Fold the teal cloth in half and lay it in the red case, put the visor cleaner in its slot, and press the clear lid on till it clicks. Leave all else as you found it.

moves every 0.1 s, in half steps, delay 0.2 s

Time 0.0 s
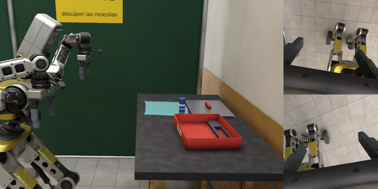C516 R412591477500600500488500401110e349551446 L421580619500600500488500401110e381537678

hold
R500496500 L500496500
R500484500e500484500 L500484500e500484500
R500468500e500468500 L500468500e500466500
R500456500e500456500 L500456500e500456500
R500448500e499452502 L500448500e499454497
R500448500e499452504 L500448500e499456497
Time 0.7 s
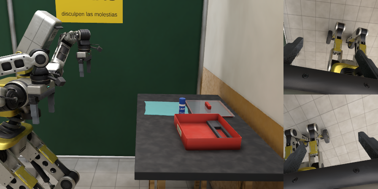C516 R412586477500600500488500401110e349548446 L421575619500600500488500401110e381534677

R500456500e499458502 L500456500e500460500
R500462500e500462500 L500462500e500460500
R500464500e501462498 L500464500e500460500
R500462500e501460498 L500460500e500460500
R500460500e500460500 L500460500e502460501
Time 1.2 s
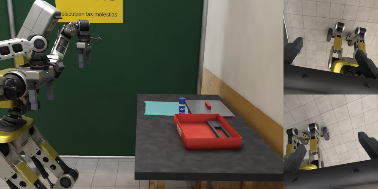C516 R412574477500600500488500401110e349535446 L421563619500600500488500401110e381522677

R500462500e501460498 L500464500e502460501
R500472500e501466496 L500472500e501462503
R500486500 L500486500e501478503
hold
hold
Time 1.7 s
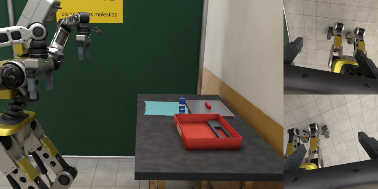C516 R412564477500600500488500401110e349525446 L421553619500600500488500401110e381511677

hold
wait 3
L501498503500498500500
L502498507498496499500
L500498511496494499500e488508508
L501498515496490499500e482506508
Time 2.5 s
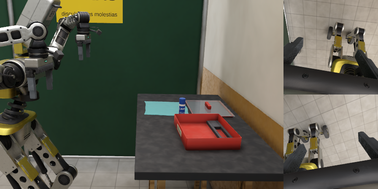C516 R412564477500600500488500401110e349524446 L421553619500600500489500401110e381511678

L500498517497488497500e481510510
L501498520497488497500e481514512
L502498524494486498500e478516513
L501498526493482497500e477520517
L500498528493482497500e476524519
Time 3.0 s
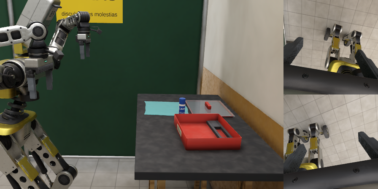C516 R412564477500600500488500401110e349525446 L421553623502600497498497400110e377514680

L500500530490482498500e476528519
L500502530487482500500e475532521
L500506528487482500500e475534521
L500508528487480500500e478538519
L499510525487480500500e482544521
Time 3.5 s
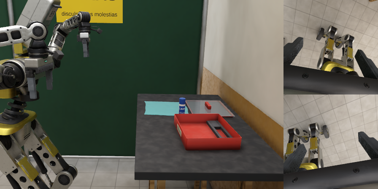C516 R412564477500600500488500401110e349524446 L421553631505599488514487402110e370521686

L500512523487482501500e486546520
L499514521484486503500e489546517
L500516517484486503500e494548517
L502518511486488503500e500550517
L504518506485490505500e510550514
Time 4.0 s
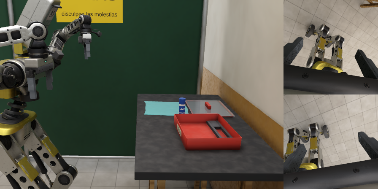C516 R412564477500600500488500401110e349525446 L421556637508597475531474408110e365533691

L506520502485492505500e513548511
L507520498487494506500e520546510
L507520494489498507500e527544508
L509518488491500507500e534540506
L510516485493500506500e535534504
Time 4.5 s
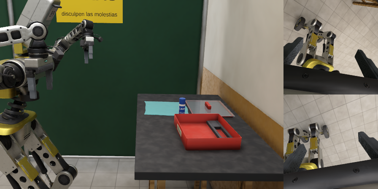C516 R412564477500600500488500401110e349525446 L422561639507593463540463416110e367546695

L511514481498502506500e540526502
L510514478500502506500e543518499
L510512478502504507500e543512499
L510510478504504506500e544508495
L510506478506504502500e545504493
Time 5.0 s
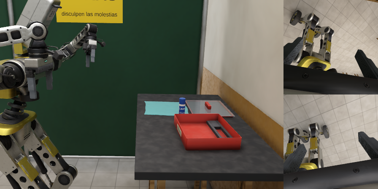C516 R412564477500600500488500401110e349525446 L425565634501591458542462418110e377555696

L508506479507504503500e542502490
Re500498500 L507504481511502504500e535486492
L508504484514502503500e532478489
L507500486517500500500e530470488
L509500488519500501500e531464486
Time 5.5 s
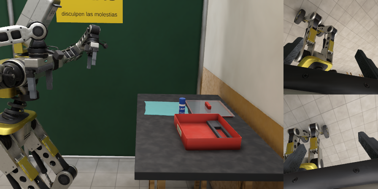C516 R412564477500600500488500401110e349524445 L427567629495593463540468414110e389555694

L508498490520498499500e526466488
L506500496518496498500e519470488
L504498500515496499500
L504498500515496499500e510470491
L506498502516496497500
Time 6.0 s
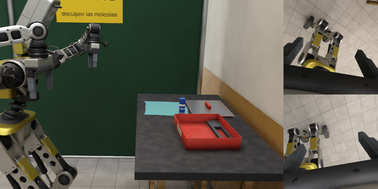C516 R412564477500600500488500401110e349524446 L429567626496598479541482411110e396547691

L505496504514496497500e503472493
L502496505511496498500
L502496505511494498500e500476494
L502496505511494498500
L502496505510496497500e498480495
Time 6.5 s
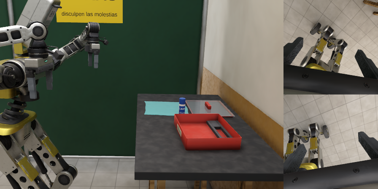C516 R412564477500600500488500401110e349524446 L430567627498600492545493411110e398540689

L502498505507498498500
L501498503505498498500
L501498503503498499500
hold
hold
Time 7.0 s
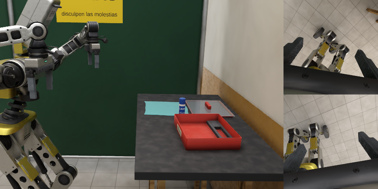C516 R412564477500600500488500401110e349524446 L431566628500600500548500412110e398536687

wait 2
R500502500500502500500
R499502497503504499500
R498504495505508498500
R496506494508512496500
R496508494510516497500e488524491
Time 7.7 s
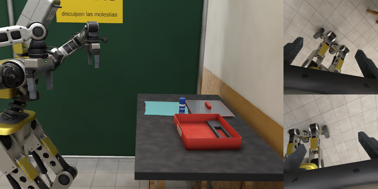C516 R412565477500600501487501401110e349525445 L431566629500600500548500412110e398536687

R498510495511518498500e488526491
R497512497514520497500e490538488
R498516499516522497500
R501518503518522498500
R505518508519522501500
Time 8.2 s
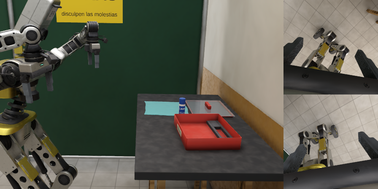C516 R411567476504599511472511405110e346533442 L431566629500600500548500412110e398536687

R507518515521520501500e509554486
R509518522523518502500e518560485 Le496494499
R513520528522516504500e528560487
R519518535519514505500e539554487
R521514542517512506500e550552493
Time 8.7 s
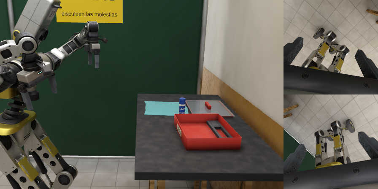C516 R413572479507596528454528416110e348548438 L431566629500600500548500412110e397536687

R522510549514510507500e557544496 Le501498498
R522506555512506509500e565534499
R522500560507502509500e572524501
R520500561503502510500e573512506
R516496559496502509500e577502512
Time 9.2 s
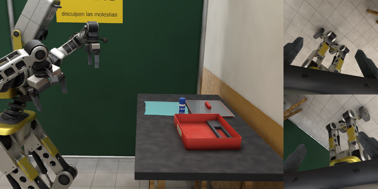C516 R418575491504591541444536426110e362561437 L431566629500600500548500412110e397535687

R514494559493500508500e577488516
R511494557489500507500e572478518
R508494552487502506500e566472523 Le500500500
R504494546483502504500e559464524
R502494541480504503500e553458524
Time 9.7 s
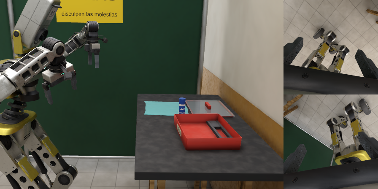C516 R422574507497593537440528425110e382560441 L431566629500600500548500412110e397535687

R501494537478504500500e548454526
R502496529478504500500e541454528
R500496523479506499500e533454527
R499496519482506497500e525458524
R501496513482506497500e519460522
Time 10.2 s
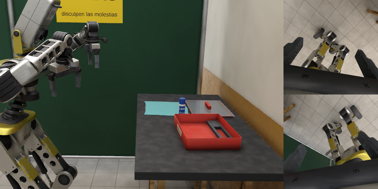C516 R423573518495598519437512423110e397549448 L431566629500600500548500412110e397535687

R501498509484506496500e514464520
R500498506486506497500e511472517
R500498504491504496500
R501500503494502498500
hold
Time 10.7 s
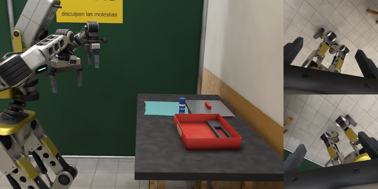C516 R423572521499600503433501426110e402539454 L431566629500600500548500412110e397535687

hold
R500500500500500500500
B505500506
B515500519
B527501535
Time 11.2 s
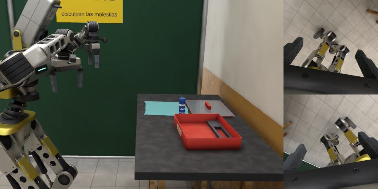C516 R423572522500600500432500427110e403538455 L431566629500600500548500412110e397535687

L504502501 B537502548
R503500503 L501502503500498500500 B546502559
R501500503 B552503567
B555503571
B554504570
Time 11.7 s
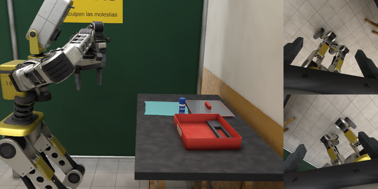C516 R448572533500600500445500416110e434538463 L438566640500600500563500422110e395536692

B551503566
B545503559
B537502548
B526501535
B514500520
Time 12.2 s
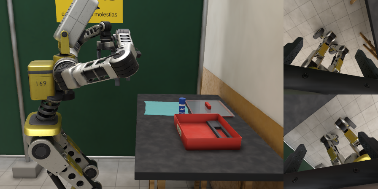C516 R481572558499600500467500406110e486538487 L445566659500600500580500440110e391536699

L499498497 B507500504
R497498497 B512500488
R501500498 B525500475
L506502500 B539499464
R504502500 L506502500499502502500 B551498455
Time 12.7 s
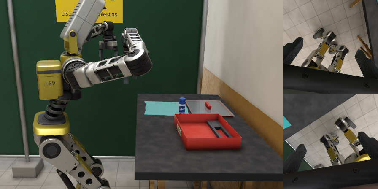C516 R489572563500600500470500405110e499538495 L450565663501600500581500442110e393535701

R501502498500502500500 B558497448
L503500499 B560497445
B559497446
B554498451
B545498459
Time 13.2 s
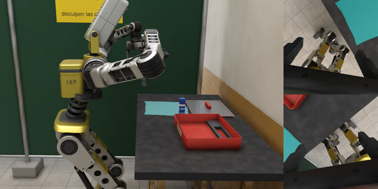C516 R514572555500600500452500412110e510538486 L495566660500600500569500427110e441535708

B533499469
L496498500501500498500 B519499482
R497498501
hold
hold
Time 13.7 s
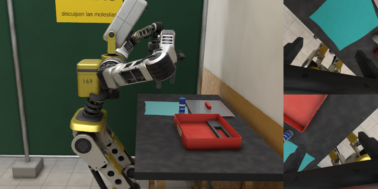C516 R529572547500600500442500419110e518538478 L523566654500600500560500420110e480535707

hold
hold
hold
R503508516500506500497 L503510503500494500497
R506518536500514500489 L510522508500486500489
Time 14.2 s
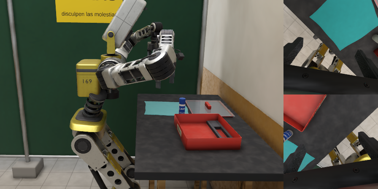C516 R528572547500600500442500418110e518538478 L521566654500600500560500420110e480535707

R510532564500524500500 L515538516500476500500
R512540581500532500492 L520548520500470500492
R512546592500536500500 L521554523500466500500
R514548595500536500492e544494581 L522556521500464500492
R515548596503536499500 L522556521500464500500
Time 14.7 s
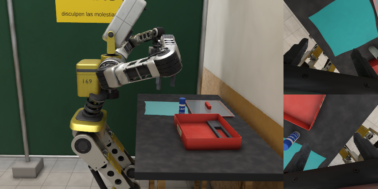C516 R530580562500600500427500432091e525537489 L525574657500600500574500433091e479539709

R515546596503536499493 L524556522500464500493
R515548596500538500500 L523556524501464498500
R515548596500538500492 L523556524501466498492
R515548596503536499500 L522556521498466499500
R515548596503536499492 L522556521500464500492
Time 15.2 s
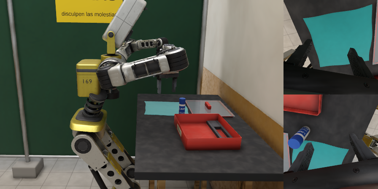C516 R534593587499600499408499461068e536537513 L531590663500600500592500462068e478546710

R514548593501538498500 L520556520501464498500e500506500
R514550588501536498494 L519558518501466498494e499508502
R511560573503528499500 L518564515500472500500e503518503
R510568553503520499500 L514572514500480500500
R506564530502512501500 L509566510
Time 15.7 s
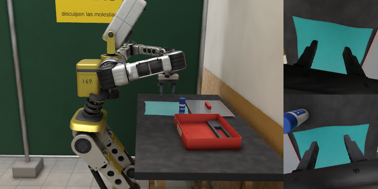C516 R537606612500600499400500493054e538543538 L537606669500600500600500493054e478549711

R501552513 L503552503
R501528503501500498500 L500528500
R502508501501500498497 L500510500500500500497
hold
hold
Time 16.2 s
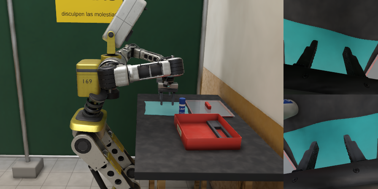C516 R538619618500600500400500500054e538551547 L538619671500600500600500499054e480553711

hold
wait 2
R498522499 L498522499
R498544499 L498544499
R498550499 L500548500e509516499
R500542500 L500540500
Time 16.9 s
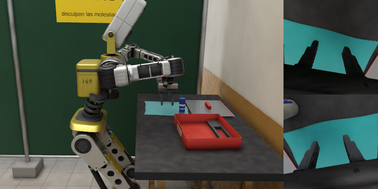C516 R538621618500600500400500500051e538552547 L538621671500600500600500499051e480553711

R499536502 L498536499
R499532502 L501532498
R500520500 L500522500
R500510500500500500486 L500508500500500500486
L500508500
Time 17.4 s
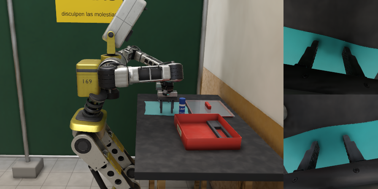C516 R538632618500600500400500500051e538558548 L538632670500600500600500500051e482556711

R503510499500500500490 L500510500498500499490
R503510499500500500490 L499510502498500499490
R503512499500500500490 L499512502499500502490
R503510499500500500490 L501512503499500502490
R503510499500500500490 L502510501500500500490
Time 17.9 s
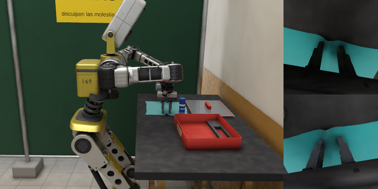C516 R538632618500600500400500500029e538558548 L538632670500600500600500499029e482556711

R503508499498500499490 L499508502500498500490
R501508498498500499493 L499508502500500500491
R501508498500500500494 L499508502499500502494
hold
hold
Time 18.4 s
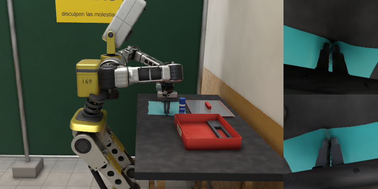C516 R538632618500600500400500500005e538558548 L538632670500600500600500500008e482556711

R499488497 L499488502500500500500
R499468497 L499468502
R500442500 L499442502
R500426500e498454495 L500426500
R500418500 L500420500
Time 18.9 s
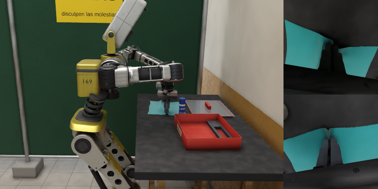C516 R538629618500600501400500500003e538556547 L538629670500600500600500500003e481556711

R501414498 L500416500
R501410498 L500410500
R500406500 L499406502
R500400500 L499400502e506474496
R501396498 L501396498e511466493
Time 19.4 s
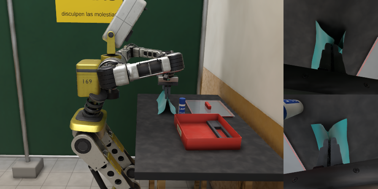C516 R538607618500600501400500500003e537544545 L538607670500600500600500500003e479553711

R504396491 L503396493e519458488
R507400481498500499500 L507402481500500500500
R517412460500500496500 L517412460500500496500
R529430438499498491500 L528428438501498492500
R539454419500498489500 L537452420502498490500
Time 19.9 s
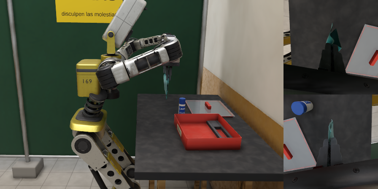C516 R539579616500600500400500500003e533531544 L539579668501600500600499500003e482544709

R543472407500498489500 L541474408500498489500
R545486404500498489500 L542488405500498489500e556454453
R545492404498498489500 L540494404500498487500e554456448
R545496402498498489500 L541496402500498487500e553462443
R545496402499498487500 L543498403499498487500e553468439
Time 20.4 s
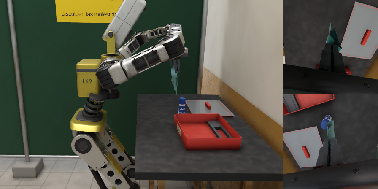C516 R549567594510599501401510498003e533526524 L548567647509600501600491501003e497531699

R545498402500500487500 L543500403499498485500
R545502404500500487500 L543504403501498485500
R545506404498498489500 L543508403500498487500
R545510404498498489500 L543512403499500487500
R545514404500498489500e467522428 L542516405499500487500e541488419
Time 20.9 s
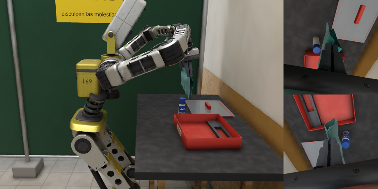C516 R562566568522598502402522497003e529529500 L560566621521598502598479503003e512522681

R543518403500498489500 L542520405500498487500e538492416
R542524405499498487500 L542526405500498487500e535500413
R543528407499500487500 L543530407499498487500e530506413
R542528411500500489500 L541532413499498487500
R537528418500498489500 L537532420500498487500
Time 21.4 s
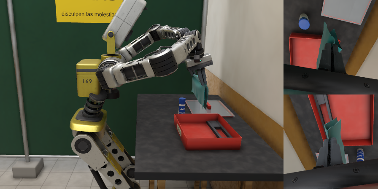C516 R574571542532595502405532495003e520537481 L571571595532595502595468504003e523519659

R532526431500498489500 L532530433500500489500
R525524445499500491500 L527524446499500491500
R518516462 L520518463
R512512474499500497500 L514512475500500496500
R507504486 L506508489
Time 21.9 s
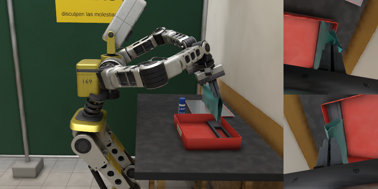C516 R584578522541591503409541494003e512545470 L580578574540591503591460506003e529523639

R501500496501500498500
R500500500
hold
hold
R500504500 L502504501
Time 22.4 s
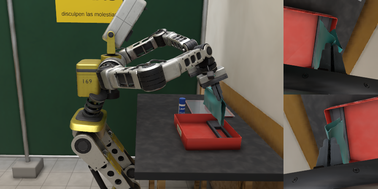C516 R585580518542591503410543494003e510546469 L582580571542591502591458506003e529524635

R506524500 L508524501
R515548501 L515548501
R521568501 L521568501
R521578501 L521580501
R509582499e503522499 L508582501
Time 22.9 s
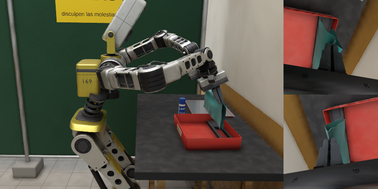C516 R587585518542591503410542494003e511548469 L583585571542591502591458506003e531527635

R492580499 L492578499
R471570498 L470570500
R454562498 L456562498
R448556497 L448556497
R446554497 L445554499e501504492
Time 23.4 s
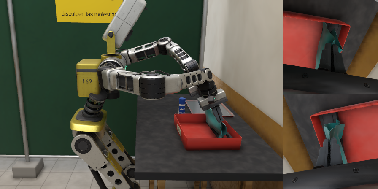C516 R587606518542591503410542494003e511554468 L583606571542591503591458505003e534536634

R446554497 L445554499
R446550497 L446550497
R448546497 L448548497
R452544497 L452542497
R458538497 L458536499
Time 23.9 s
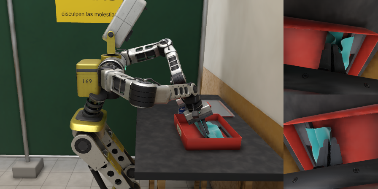C516 R572621518543590503410543494003e502560462 L569621570542591502590458506003e535538632

R465530497 L464530499
R481516499 L481518499
L494506500
R500500500
hold
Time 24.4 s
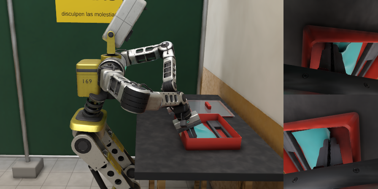C516 R562629517543590503410543494003e497563460 L559630570542591502590458506003e535542630

R500500500500500500512 L500498500500500500512
R500498500
R498494499 L498494499
R489478500 L490476498
R481460499 L481456499500500500515
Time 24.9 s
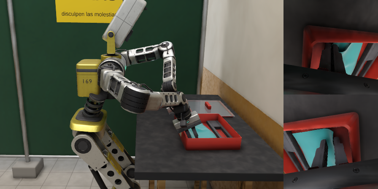C516 R562629517542590503410543494015e497563460 L559629570542591502590458506003e535542630

R481442499 L478440500
R484434498500500500508 L485428501500500500507
R491418495 L492412504
R499408487499500502509e487472495 L496404509504498501500e479444522
R504412467500500511500 L496420526515500506500
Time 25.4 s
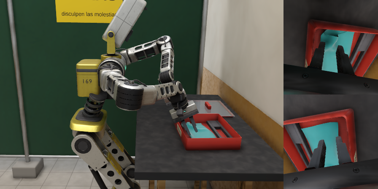C516 R558615516543590503410543494023e492560458 L554614569542591502590458506025e533534632

R508426445499502519509 L494446545526500512500
R508440426499502525500 L493466557530498516500
R508448415500502530509 L492472561533498515500
R510452412499504532500 L491476565535500515500
R510454412498504529508 L493476566534500517500
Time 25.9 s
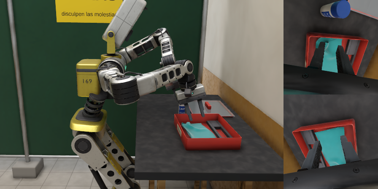C516 R559595503529596502404529495050e489554457 L553598580534592520594466499025e529523637

R509458414498502527500 L493476566534498517500
R508462422497502525500 L493476566533498515506
R507472443497502518500 L492474567532498516500
R504484465498502512500 L491472569534498517527e490486505
R504492484e509488505 L491472565534498517500e485478494
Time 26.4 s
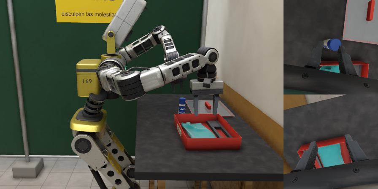C516 R562583481504600501400504497058e494551459 L550591598520586548598482491031e527520638

R502498494497500501503 L492476555530500516512e483474487
L495482543523500513500e485478488
L495486530516498508500e489486489
L499492515509498504500e494492493
L500498504504500501500
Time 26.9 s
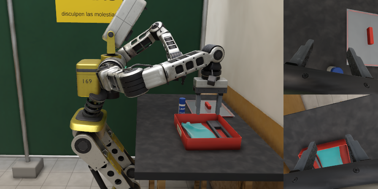C516 R562581478500600500400500497061e496549460 L548585613508573568599499490070e524515638

hold
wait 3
B499500496
B499500483
R498500499 B500500465
R497500497500502500500 B500500449
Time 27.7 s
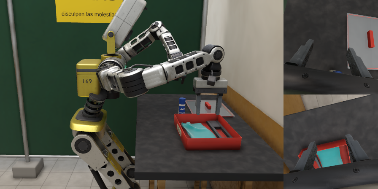C516 R562581477500600500400500498061e495549460 L548584613507571570599500490070e523514636

L501500498 B500500440
L499498497 B500500439
R500500500 B500500444
B500500455
B500500472
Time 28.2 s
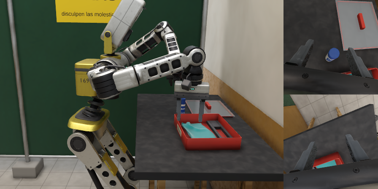C516 R540581459500600500401500517061e472549454 L552584595520571568596500472070e532514622

L501502503
R503500503
L501500503
hold
hold
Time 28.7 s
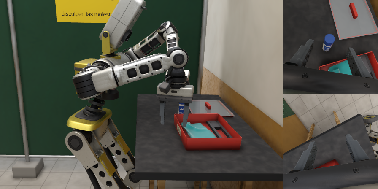C516 R529581451500600500403500526061e460549453 L553584586526571566593500463070e535514615

hold
L500518500
L500540500
L500562500
L501576498
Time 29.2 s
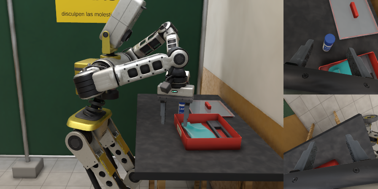C516 R529581452500600500403500526061e460549453 L552586586526571566593500463070e535515615

L501580498
L500574500
L500556500
L500536500
L500516500
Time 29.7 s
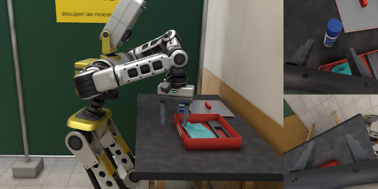C516 R529581452500600500403500526061e460549453 L553606586526570566593500463070e540525610

hold
hold
L505514515500500500494
L512528530500500500486
L517534540e511506521
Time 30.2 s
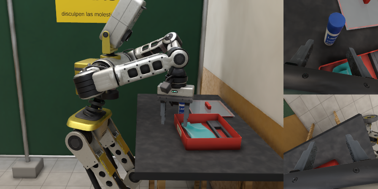C516 R529581452500600500403500526061e460549453 L553609586526571566593500463066e541528608

L517532540500500500494
L516524538
L512516530
L506508517
hold
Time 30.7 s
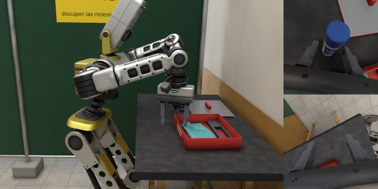C516 R529581452500600500403500526061e460549453 L557617597526570566593500463050e544530613

hold
L501500498500500500460
L500500500500500500460
L500500500500500500460
L500500500500500500490
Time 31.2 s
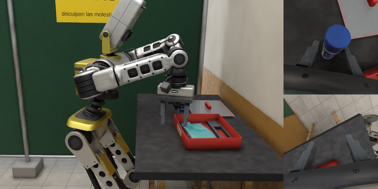C516 R529581452500600500403500526061e460549453 L557618598526571566593500463034e545530615

L500500500500500500490
L500500500500500500490
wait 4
L500474500
L501446498
L507422488
L512416474497500501500
L513440471485498501500
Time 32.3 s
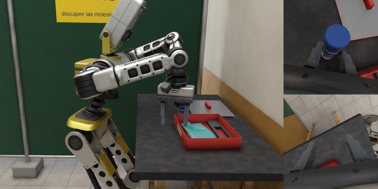C516 R529581452500600500403500526061e460549453 L557612598526571566593500463033e544527617

L511474472471496502500
L511492470464494504500
L512496468464494504500e500494539
L513500464465496502500
L515502461465496502500
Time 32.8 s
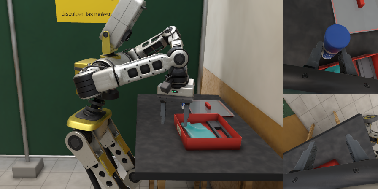C516 R529581452500600500403500526061e460549453 L560600591523582552594495466033e541520625

L515504459463496503500
L518506458463496503500
L516506457464494504500
L517506455465494502500
L517506455463496501500
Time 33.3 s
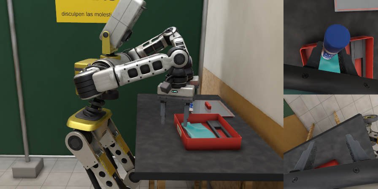C516 R529581452500600500403500526061e460549453 L565600580520595523595487473033e543522634

L517506455464496504500
L519504456464496504500
L519504456464494504500
L517502455463494501500
L516502457463496501500e507522522
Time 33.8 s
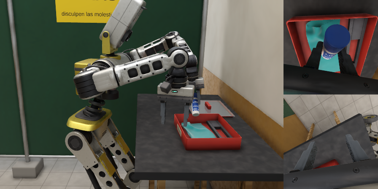C516 R529581452500600500403500526061e460549453 L570602568517598491597482483033e546528640

L515502459464496504500
L517502460464494504500
L517502461463494503500
L515504465463496501500
L515504467465496502500
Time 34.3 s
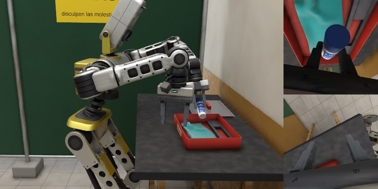C516 R529581452500600500403500526061e460549453 L574603556516590460598481495033e548536646

L516506470465496502500
L521514467469496503500
L526522465478496502500
L526532471487498501500
L523536485
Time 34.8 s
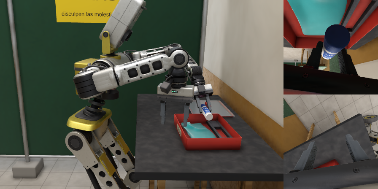C516 R529581452500600500403500526061e460549453 L579605547516573434598482505033e550547650

L514524497
hold
hold
L523510500503500499500
L546524502504498500500
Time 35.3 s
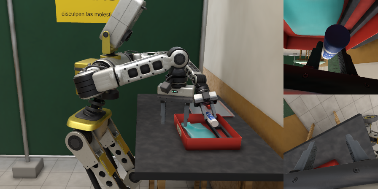C516 R529581452500600500403500526061e460549453 L584611543516569430598483506033e551554647

L554534503
L548536503502498501500
L533536502
L521532501
L511530500501500498500
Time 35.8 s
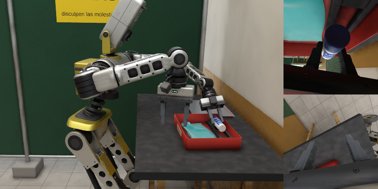C516 R529581452500600500403500526061e460549453 L594618544517571432598483507033e552561643

L508528501
L504518501
hold
hold
L500502500500500500510
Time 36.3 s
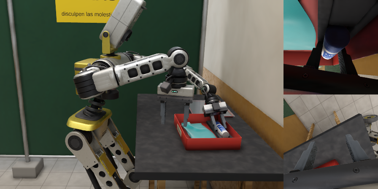C516 R529581452500600500403500526061e460549453 L597625544517571432598483507033e552566641

L500502500500500500506
hold
hold
L498490499
L492468499
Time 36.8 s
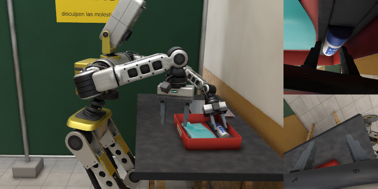C516 R529581452500600500403500526061e460549453 L597625544517571432598483507039e552566641

L483444500e501452513
L470432500
L462430511504500501504
L463434535507500503500
L479452563513500505500
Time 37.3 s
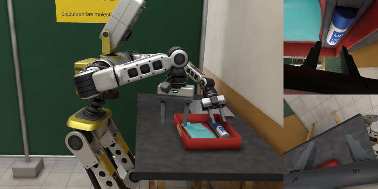C516 R529581452500600500403500526061e460548453 L594615544518571432598482507039e552558643

L499478587519500505500
L515496604523500507500
L519502608525500507500
L522502607525502507503
L522504607525502507500
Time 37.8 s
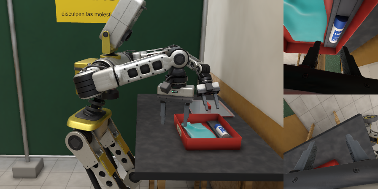C516 R529581452500600500403500526061e460549453 L590605562515581443599485506043e548548656

L523504609523500507500e483488534
L521504608524498505500e482484532
L521502608526500505503
L522502607525500507500
L522502607523500507500
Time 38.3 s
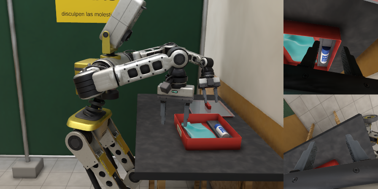C516 R529581452500600500403500526061e460549453 L595605591510592462599490503046e543545667

L521502608523500507500
L521502608526500505500
L522502607526500505500
L520508601524500505503e496494505
L519522599523498507500e500500500
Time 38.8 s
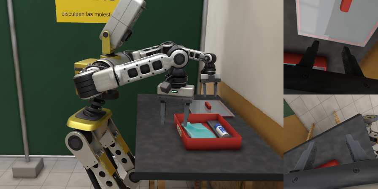C516 R529581452500600500403500526061e460549453 L600606621504598483600496501049e540545672

L514534576518498504500e503508499
L509544540510500502500
L503534514
L501516503
hold
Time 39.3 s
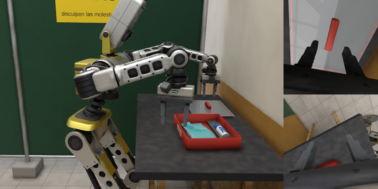C516 R529582452500600500403500526061e460549453 L604612642500600500600500501052e540546673

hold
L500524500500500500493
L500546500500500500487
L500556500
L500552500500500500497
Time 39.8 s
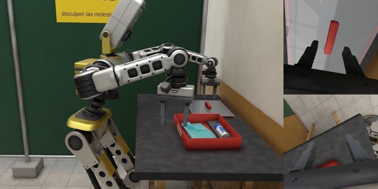C516 R529581452500600500403500526061e460549453 L604616643500600500600500501050e541548673

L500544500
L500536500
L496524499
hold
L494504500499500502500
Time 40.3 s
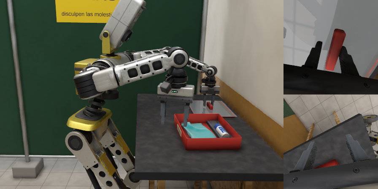C516 R529581452500600500403500526061e460549453 L605629643500600500600500501036e542553671

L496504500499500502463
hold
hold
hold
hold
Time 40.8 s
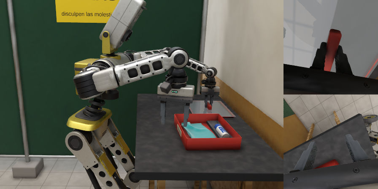C516 R529582452500600500403500526061e460549453 L605630642500600500600500501019e542554671

hold
L496478500
L496450500
L501416498
L498402493
L491414467e496458494
L481438437
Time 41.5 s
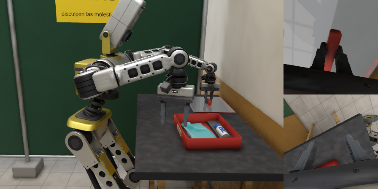C516 R529581452500600500403500526061e460549453 L604620643500600500600500501019e541550673

L477468414
L473490402500498500500
L471500400
L470500399
L470500399e520488448
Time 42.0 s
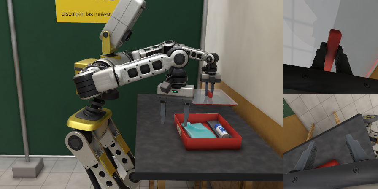C516 R529581452500600500403500526061e460549453 L600607625500600500600500502019e542542668

L471502400500498500500e517488442
L471500400e517492438
L470500399e516496435
L471500400497498501500e513496430
L471502400
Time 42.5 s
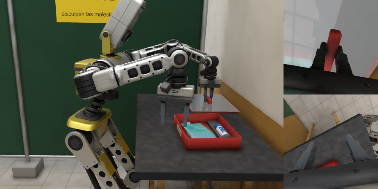C516 R529582452500600500403500526061e460549453 L592607598500600501600500504019e548540653

L471500400
L470500399
L471500401501498498500
L471502401
L471502400
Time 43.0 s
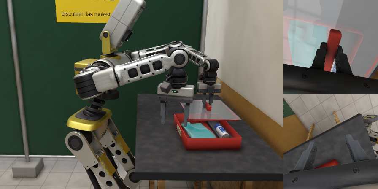C516 R529581452500600500403500526061e460549453 L585608570499600500600501505019e550540632

L472508404
L478516428498498499500
L487520455
L495514479
hold
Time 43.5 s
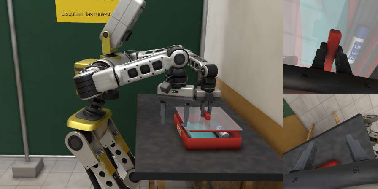C516 R529582451500600500403500526061e460549453 L577610545500600500600500506019e547544610

hold
hold
hold
L502508507
L501518513
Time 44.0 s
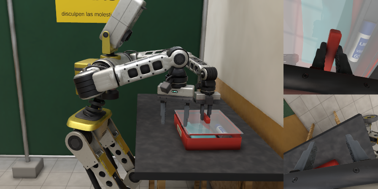C516 R529581452500600500403500526061e460549453 L577612542500600500600500507019e547546607

L500524511
L499522502
L500520500
L500518500
L500524500
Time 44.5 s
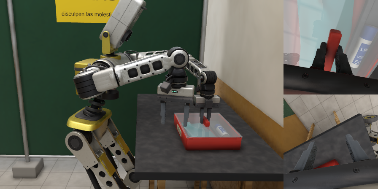C516 R529581452500600500403500526061e460549453 L577617544500600500600500507019e548548609

L500532500
L500534500
hold
L500524500
L500512500
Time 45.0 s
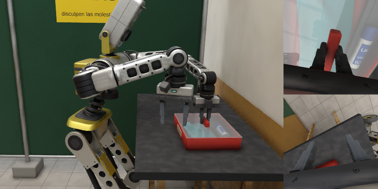C516 R528581452500600500403500526061e460549453 L577617544500600500600500507019e548549608

L500500500
L500488500
L500486500
hold
hold
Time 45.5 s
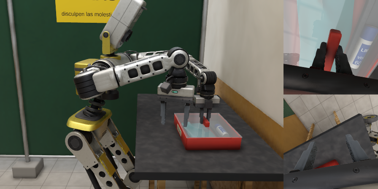C516 R529582451500600500403500526061e460549453 L577617544500600500600500507019e548548609

hold
hold
L501500498
L501504498
L500504500500500500500
L499502502500500500521
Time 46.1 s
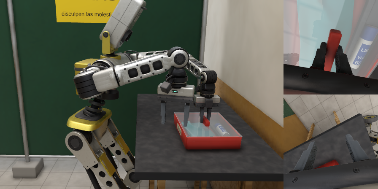C516 R529581452500600500403500526061e460549453 L577616544500600500600500507019e548548609

L499500502e499492497
L499496502500500500511
L500476500
L497452501500500500507
L486432514
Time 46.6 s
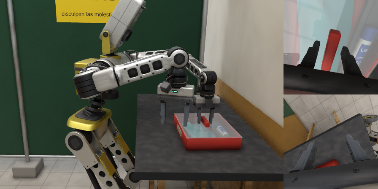C516 R529581452500600500403500526061e460549453 L577617544500600500600500507045e547547609

L471426527500500500503
L453436544
L438452556501500503504
L434462561
L438466556
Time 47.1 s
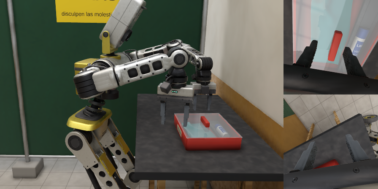C516 R529581452500600500403500526061e460549453 L571600550501600499600499507055e547536618

L454476543
L471486527
L484494513
hold
L500500500500500500500
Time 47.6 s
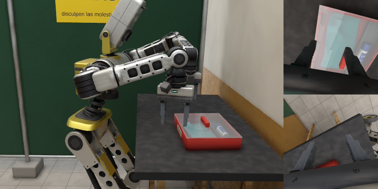C516 R529581452500600500403500526061e460549453 L557592562500600500600500507059e546528633

hold
hold
hold
hold
hold
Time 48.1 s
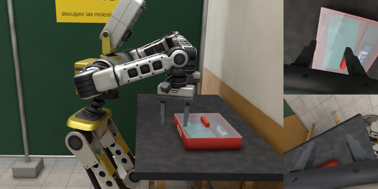C516 R529581452500600500403500526061e460549453 L557592563500600500600500507059e546528633

hold
hold
hold
hold
hold
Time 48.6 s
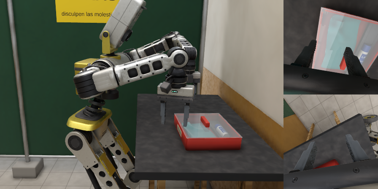C516 R529581452500600500403500526061e460549453 L557592563500600500600500507059e546528633

done
